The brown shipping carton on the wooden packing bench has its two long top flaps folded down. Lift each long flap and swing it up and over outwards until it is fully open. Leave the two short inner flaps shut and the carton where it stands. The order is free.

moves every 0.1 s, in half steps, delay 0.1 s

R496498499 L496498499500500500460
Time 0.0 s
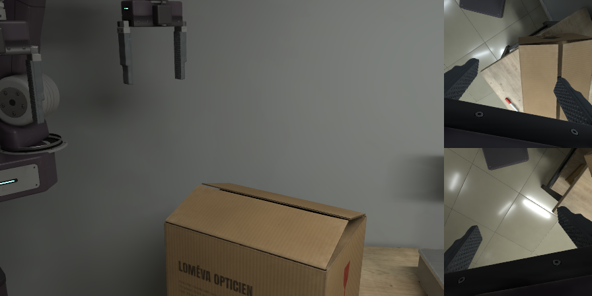C516 R415539412500600500577500564110e352475421 L465530476500600500576500564110e403469484

L506506501500498498460
L520520503501496496460
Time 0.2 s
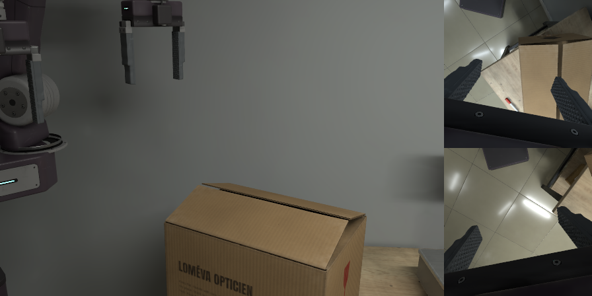C516 R415539412500600500576500564110e352475421 L466530476500600500576500565086e403469484

R498500498 L538540505501494494460
L557556508503492492460
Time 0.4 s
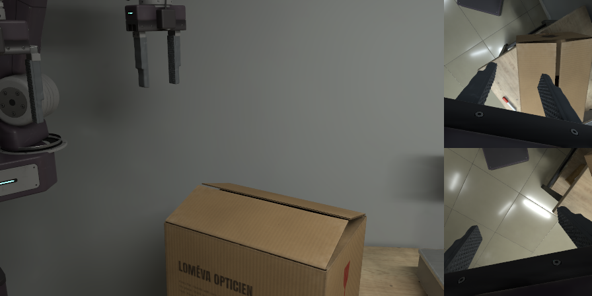C516 R415539412500600500576500564110e352475421 L468533476501600500575499566047e404469484

L569568510503490490468
L573574512503488490500
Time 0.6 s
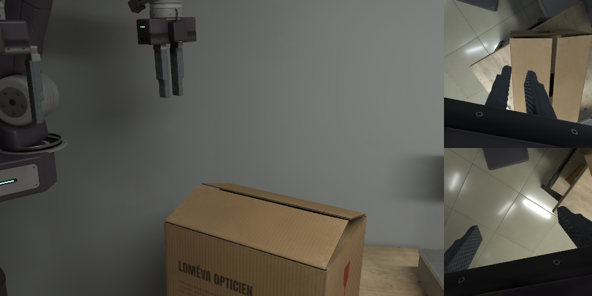C516 R415539412500600500576500564110e352475421 L475540477504600501573496568007e408470484

L571576512504488488500
L569576510504488488500
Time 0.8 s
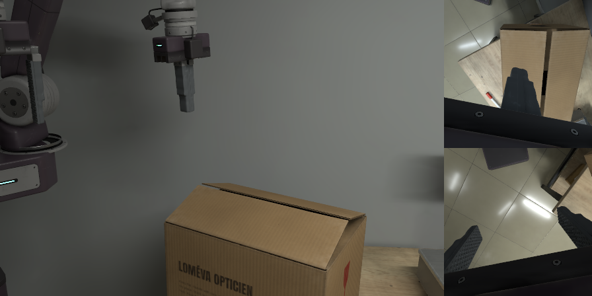C516 R415539412500600500576500564110e352475421 L483548479506600503570494571000e414471483

L567578510502488488500
L565580509502488486500
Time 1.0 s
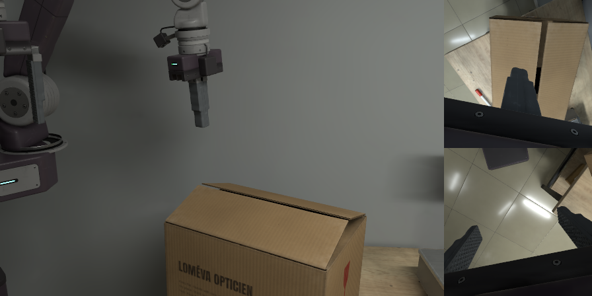C516 R415539412500600500576500564110e352475421 L491557480510599504566490574000e420474483

L563582511504488486500
L561584509504488486500
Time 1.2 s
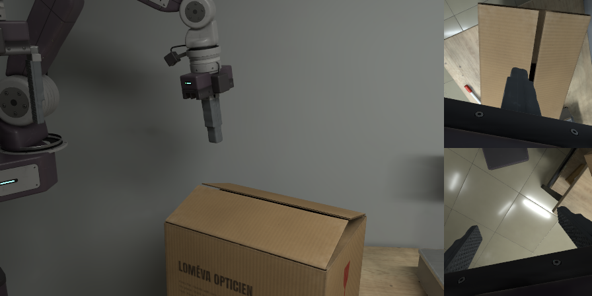C516 R415539412500600500576500564110e352475421 L498566481514599506562487577000e427477482

L556586506502488488500
L550586505502488488500
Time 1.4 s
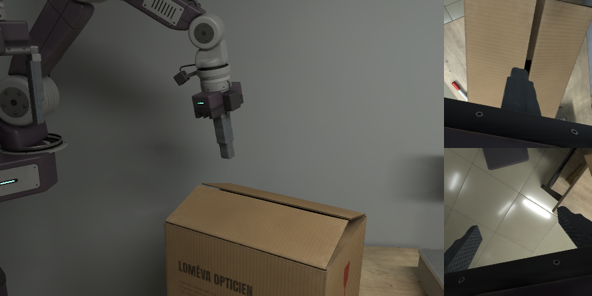C516 R415539412500600500576500564110e352475421 L504575482517598507558484580000e433480482

L536574503504490488500
L522554501503494492500
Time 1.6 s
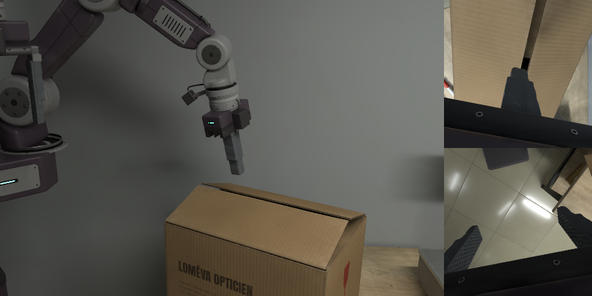C516 R415539412500600500576500564110e352475421 L510586482520597510554481582000e441487481

L508530499501496494500
L500510500
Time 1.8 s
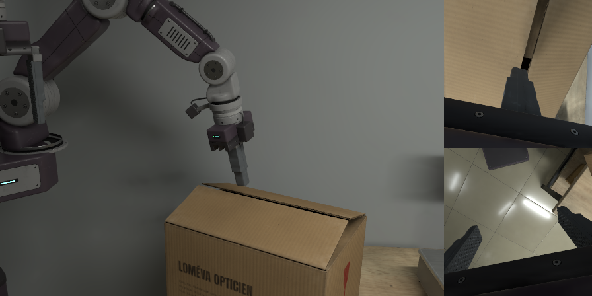C516 R415539412500600500576500564110e352475421 L512589482521597510552480583000e443488480

hold
hold
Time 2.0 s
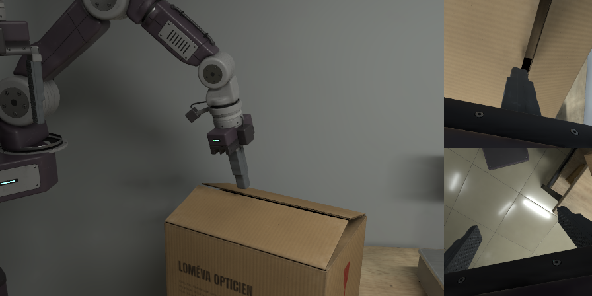C516 R415539412500600500576500564110e352475421 L512590482522597510552479583000e443489480

hold
hold
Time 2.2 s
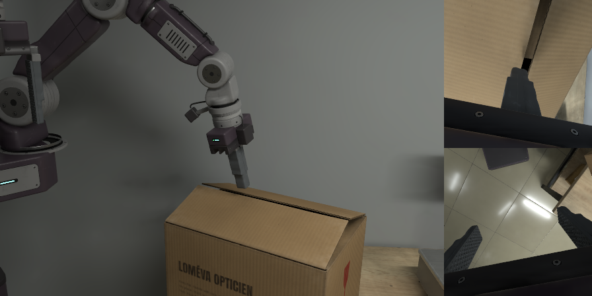C516 R415539412500600500577500564110e352475421 L512590482523597510552479583000e443489480

hold
L496496499
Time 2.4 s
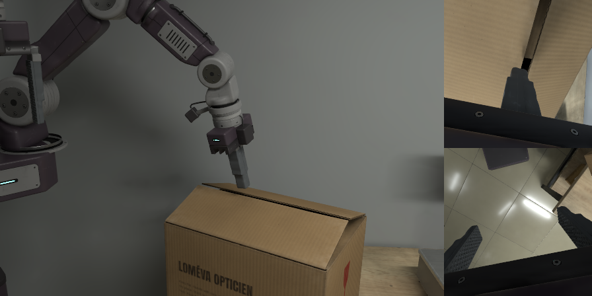C516 R415539412500600500576500564110e352475421 L512590482522597510552479583000e443489480

hold
hold
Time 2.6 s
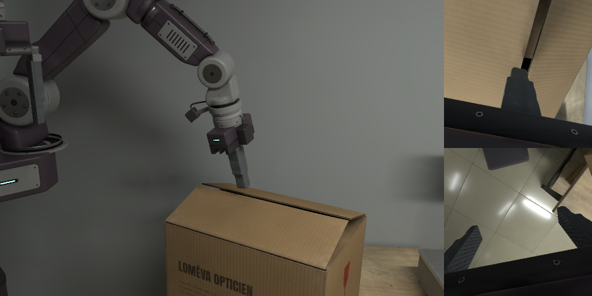C516 R415539412500600500576500564110e352475421 L512590482523597510552479583000e443488480

hold
hold
L502516502
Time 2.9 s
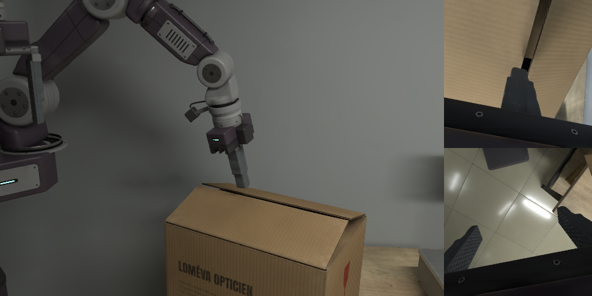C516 R415539412500600500576500564110e352475421 L512590482523597510552479583000e443488480

L505534505
L509546505
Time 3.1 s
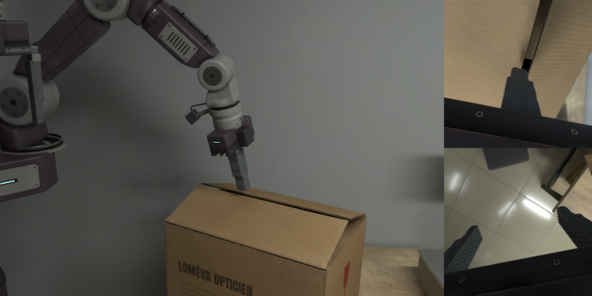C516 R415539412500600500576500564110e352475421 L512592482522597510552479583000e444489480

L511548508
L511538510
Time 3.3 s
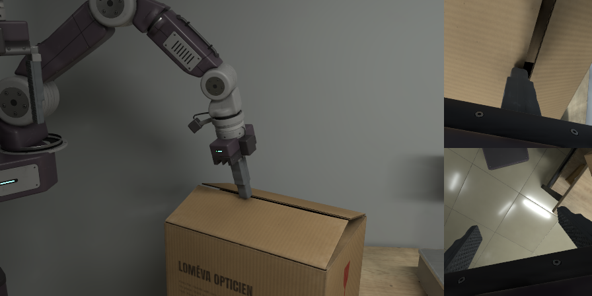C516 R415539412500600500576500564110e352475421 L514599483522597510552479583000e448494481

L510522514
L508494513
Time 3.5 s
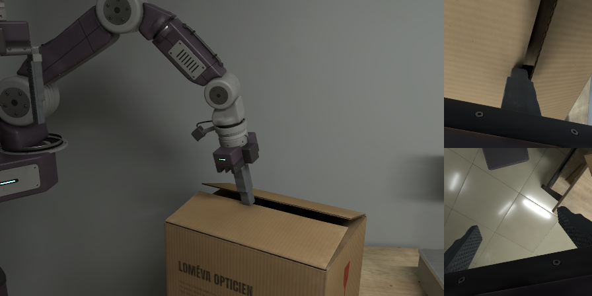C516 R415539412500600500576500564110e352475421 L515602484522597510552479583000e449495481

L506468513
L507448519500500498500
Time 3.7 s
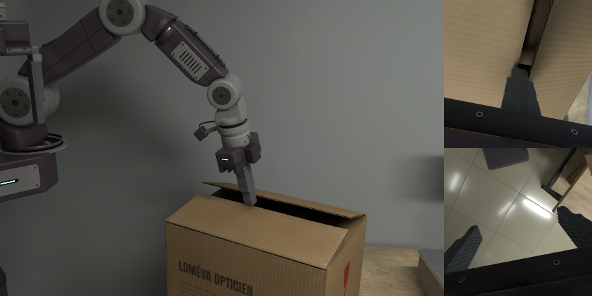C516 R415539412500600500576500564110e352475421 L516601486522597510552479583000e450496482

L512438528501500496500
L519434539503502496500
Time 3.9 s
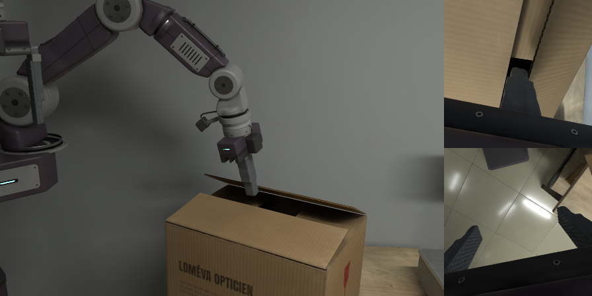C516 R415539412500600500577500564110e352475421 L518595488523597510552479583000e449494483

L527434550503502494500
L537440564503500492500
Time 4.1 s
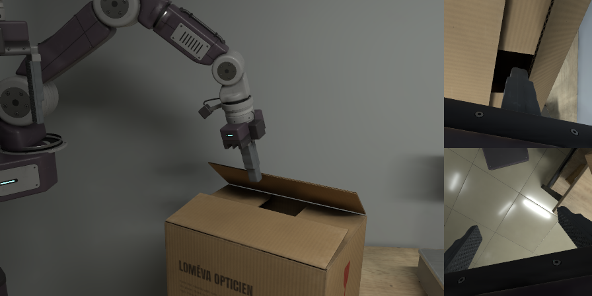C516 R415539412500600500576500564110e352475421 L520588492524596511552478582000e447492484

L546450575505500491500
L553468584506502489500
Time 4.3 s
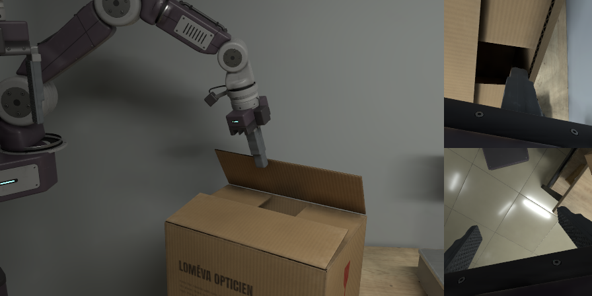C516 R415539412500600500576500564110e352475421 L525582499527596512551475582000e447492487

L556486589506502487500
L556510589506502485500
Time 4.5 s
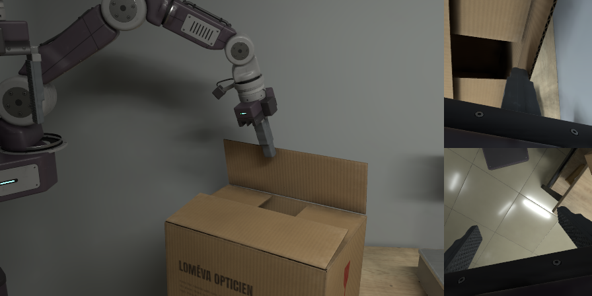C516 R415539412500600500576500564110e352475421 L532579511532594514551471581000e450496493

L555532585508502485500
L550550576506502489500
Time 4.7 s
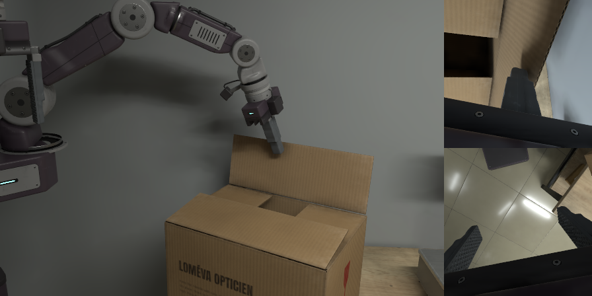C516 R415539412500600500576500564110e352475421 L537581518536592515550468580000e451498495

L543560565505502491500
L530556547
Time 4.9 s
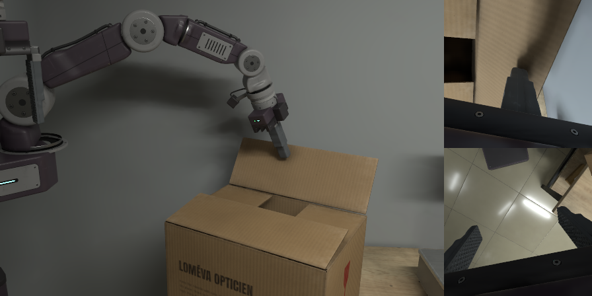C516 R415539412500600500576500564110e352475421 L542587526539591516550465579000e455505499

L517542525
L502514500496500499500
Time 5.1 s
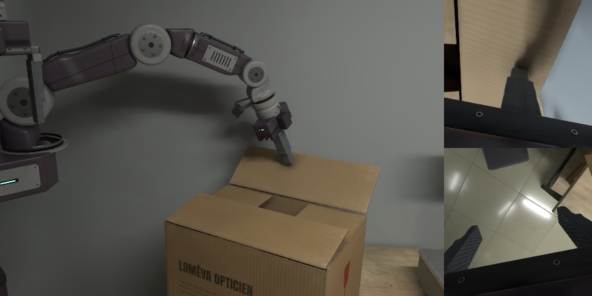C516 R415539412500600500576500564110e351475421 L546594531540590517550463579000e458515503

L487490480490500503500
L474476458481500507500
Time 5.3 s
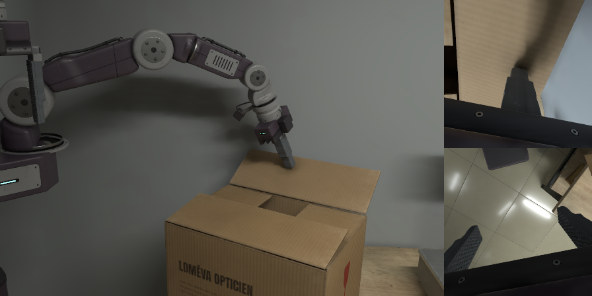C516 R415539412500600500576500564110e351475421 L545593529539591514550467580000e458514503

L462478440474500512500
L460484430469500516500
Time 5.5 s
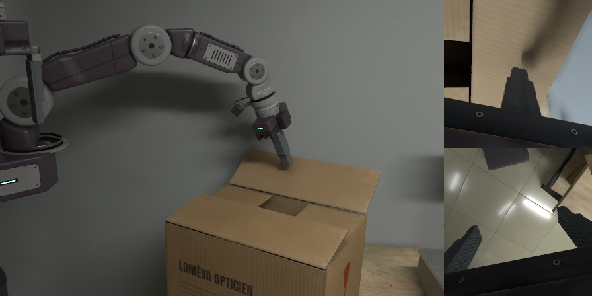C516 R415539412500600500577500564110e351475421 L543591525537593508551473582000e458513503

L458492425467500516500
L458498423467500516500
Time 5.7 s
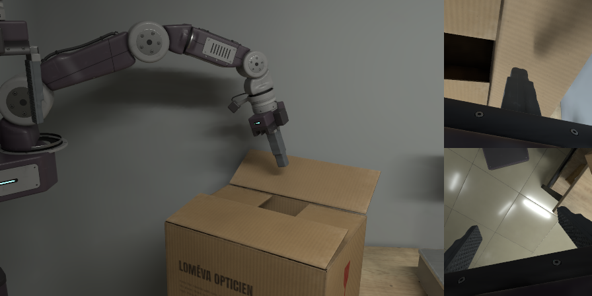C516 R415539412500600500576500564110e352475421 L537590516530595495552488585000e457510503

L458504423467502518500
L457508421465502517500
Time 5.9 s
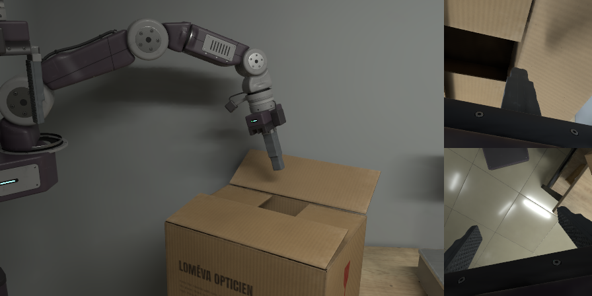C516 R415539412500600500576500564110e352475421 L535590510526596487552498585000e457510502

L456512423465500517500
L458518427467500516500
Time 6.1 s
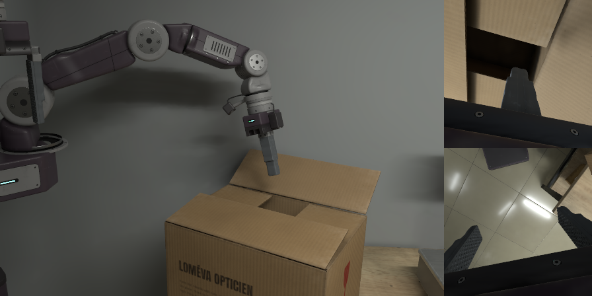C516 R415539412500600500576500564110e352475421 L531591502520595475552511585000e457510502

L461524434470500514500
L469522451476500511500
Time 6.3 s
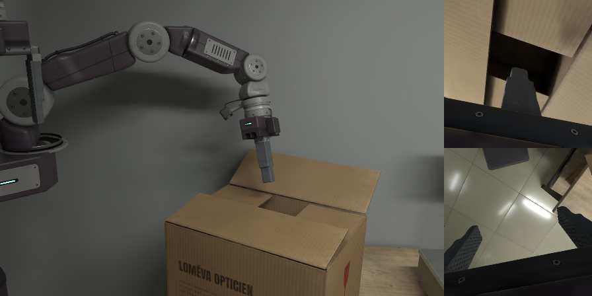C516 R415539412500600500576500564110e352475421 L527594494515592465551523583000e457511502

L478516469485500508500
L486510484491502505500
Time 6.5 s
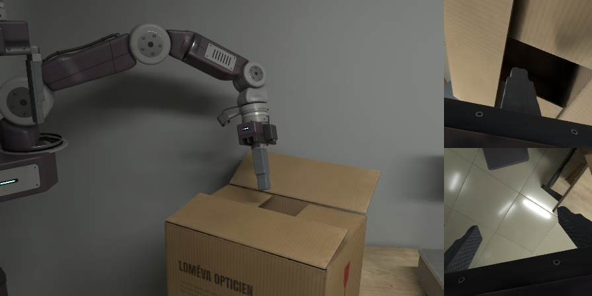C516 R415539412500600500576500564110e352475421 L524596489511590457550532580000e458513503

hold
hold
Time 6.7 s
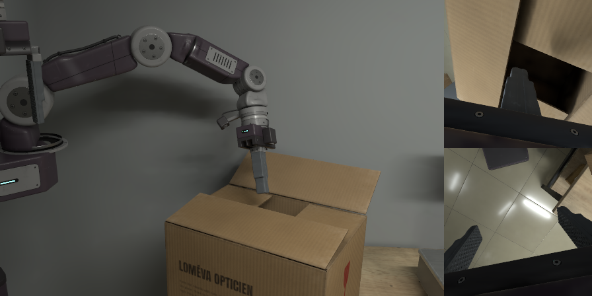C516 R415539412500600500576500564110e352475421 L523597488510589456550534580000e458514503

hold
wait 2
L496498499
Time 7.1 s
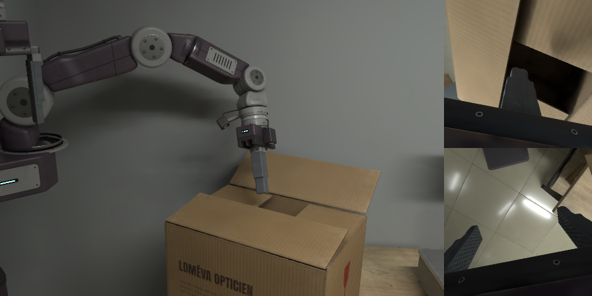C516 R415539412500600500576500564110e352475421 L523597489510589455550534579000e458514503

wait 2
L497510493
L498524486
L501534480
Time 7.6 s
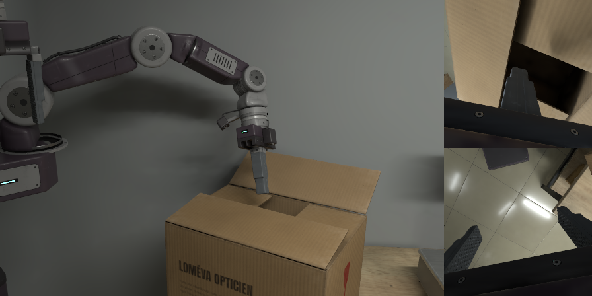C516 R415539412500600500576500564110e352475421 L523598488510589455550534579000e458514503

L503540478
L503538478
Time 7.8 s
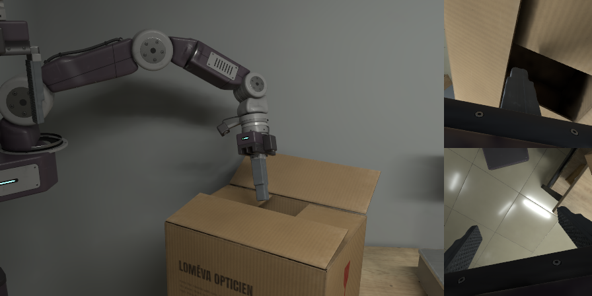C516 R415539412500600500576500564110e352475421 L524603486510589455550534579000e460518501

L501534478
L497524479
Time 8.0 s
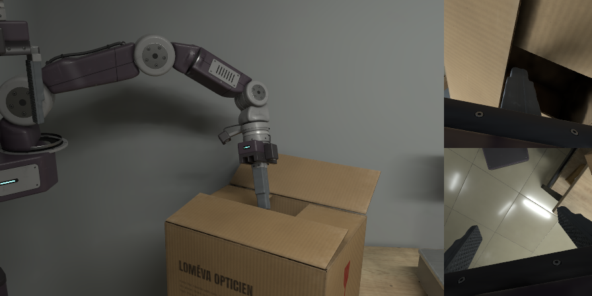C516 R415539412500600500576500564110e352475421 L524607483510589455550534579000e461520500

L493512481
L492490487
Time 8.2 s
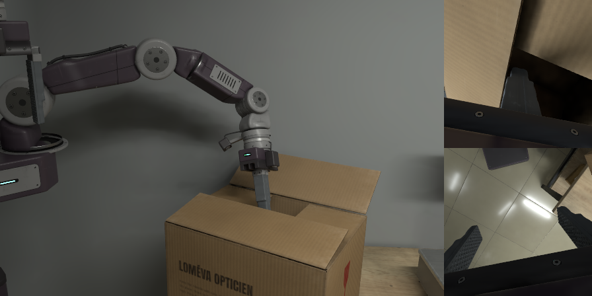C516 R415539412500600500576500564110e352475421 L524610481510589455550534579000e461520499

L491466493
L489450492
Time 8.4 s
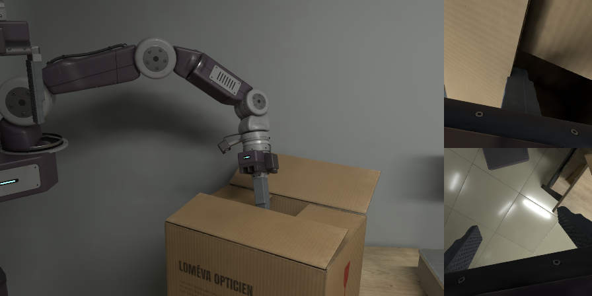C516 R415539412500600500576500564110e352475421 L524609480510589455550534579000e461519499

L486440488
L481432479498500502500
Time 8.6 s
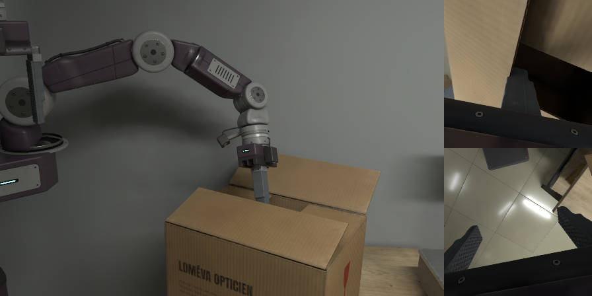C516 R415539412500600500576500564110e352475421 L523604479510589456550534580000e460515498

L474428470
L468428457498500502500
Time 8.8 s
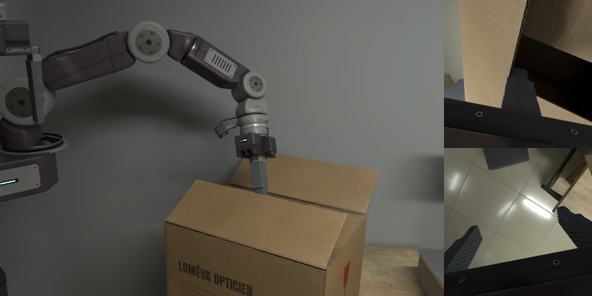C516 R415539412500600500577500564110e352475421 L521596477510589455550535579000e456506496

L461432446497502504500
L455442433495502503500
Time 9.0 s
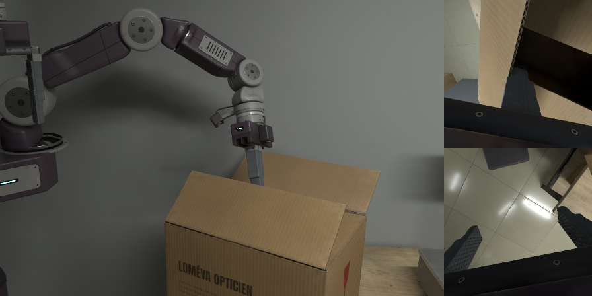C516 R415539412500600500576500564110e352475421 L519590473510589455550535579000e454503495

L448454424495500503500
L445472417493500505500
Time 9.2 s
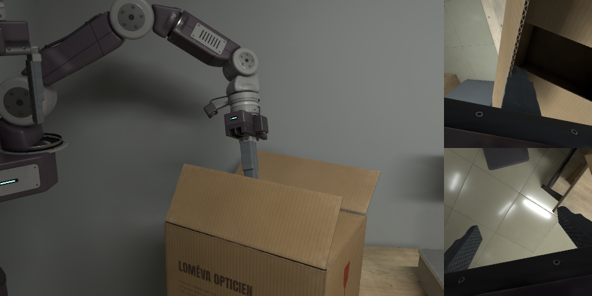C516 R415539412500600500576500564110e352475421 L514584466509588454550537579000e451497491

L443492415493502505500
L445512415495502505500
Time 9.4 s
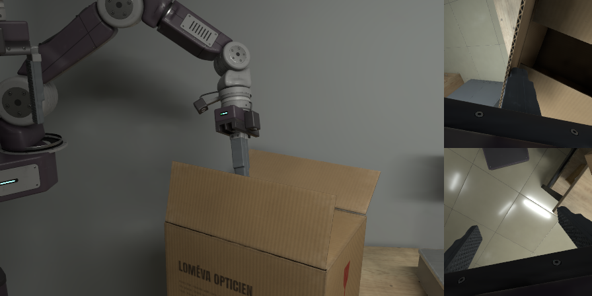C516 R415539412500600500576500564110e352475421 L509581458508587452549539578000e447492488

L449528418495500505500
L454546427495500503500
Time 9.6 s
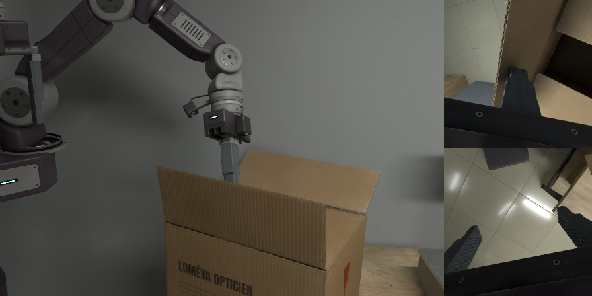C516 R415539412500600500576500564110e352475421 L503582449506587451549541577000e444490484

L458556438496502501500
L470550455
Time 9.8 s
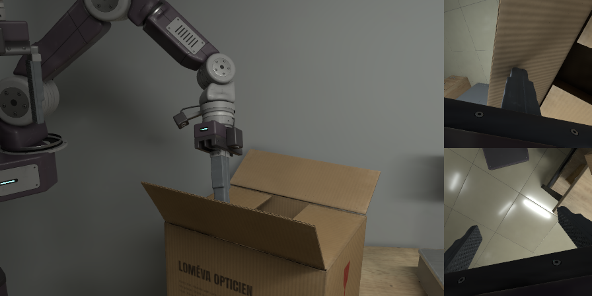C516 R415539412500600500576500564110e352475421 L498588439505586449548543577000e445490478

L481532475
R496498501 L492500497
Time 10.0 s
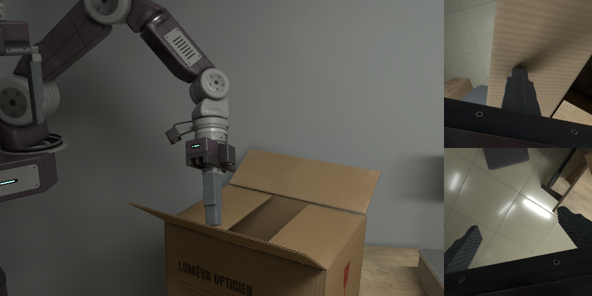C516 R415539412500600500576500564110e352475421 L495593435504586449548543576000e446491477

L500468512500500500540
L503436525500500500540
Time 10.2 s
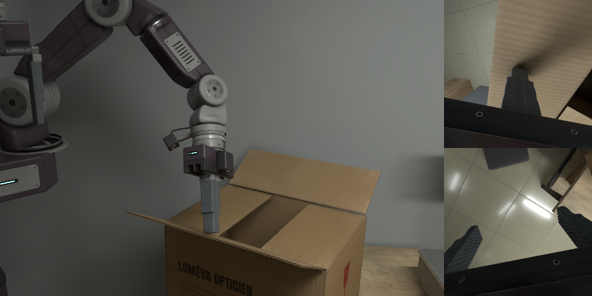C516 R415539412500600500576500564110e352475421 L495594434504586448548543576000e446491477

L500414530500500500540
L492404529500500500540
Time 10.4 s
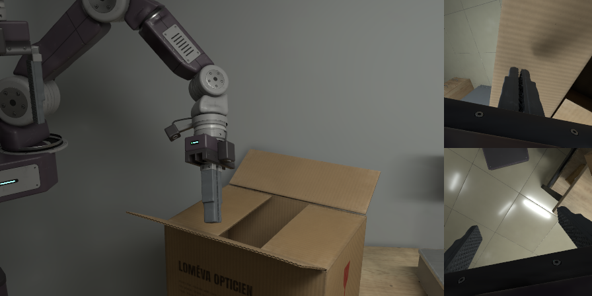C516 R415539412500600500576500564110e352475421 L496588437504586449548543576019e443489478

L488406527500500500540
L487426518500500502540
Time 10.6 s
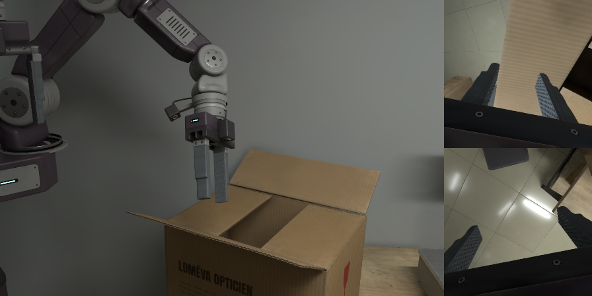C516 R415539412500600500576500564110e352475421 L495578440504586448548543576059e439484480

L490450511500500502530
L493474505
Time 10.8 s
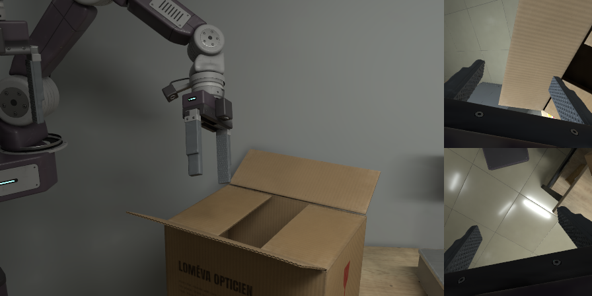C516 R415539412500600500577500564110e352475421 L494568442504586448548544576110e434481482

hold
hold
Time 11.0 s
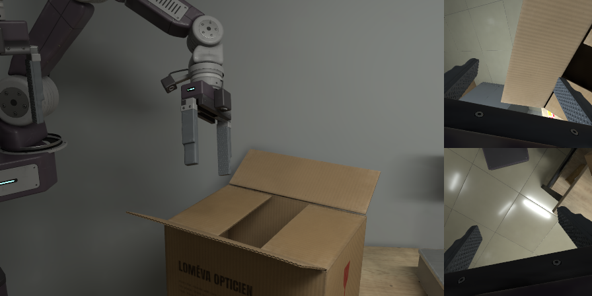C516 R415539412500600500576500564110e352475421 L494566443504586448548544576110e433480482

hold
hold
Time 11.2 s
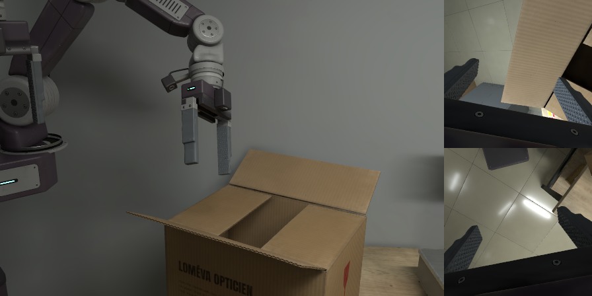C516 R415539412500600500576500564110e352475421 L494566443504586448548544576110e433480482

hold
hold
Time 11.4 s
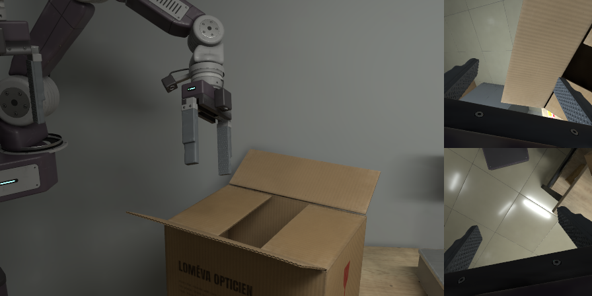C516 R415539412500600500576500564110e352475421 L494566443504586448548544576110e433480482

hold
hold
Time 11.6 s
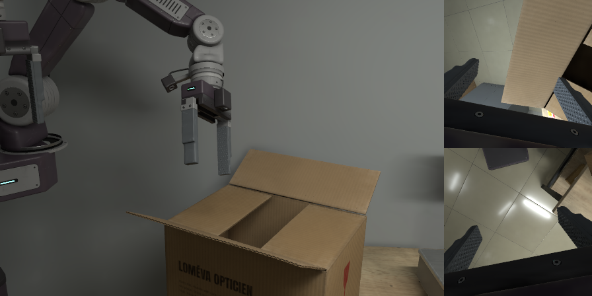C516 R415539412500600500576500564110e352475421 L494566443504586448548544576110e433480482

hold
hold
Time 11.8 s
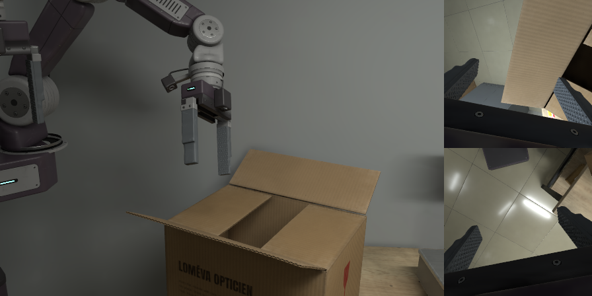C516 R415539412500600500576500564110e352475421 L494566443504586448548544576110e433480482

hold
hold
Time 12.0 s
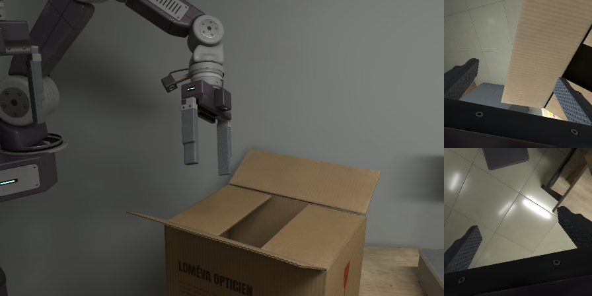C516 R415539412500600500576500564110e352475421 L494566443504586448548544576110e433480482

done
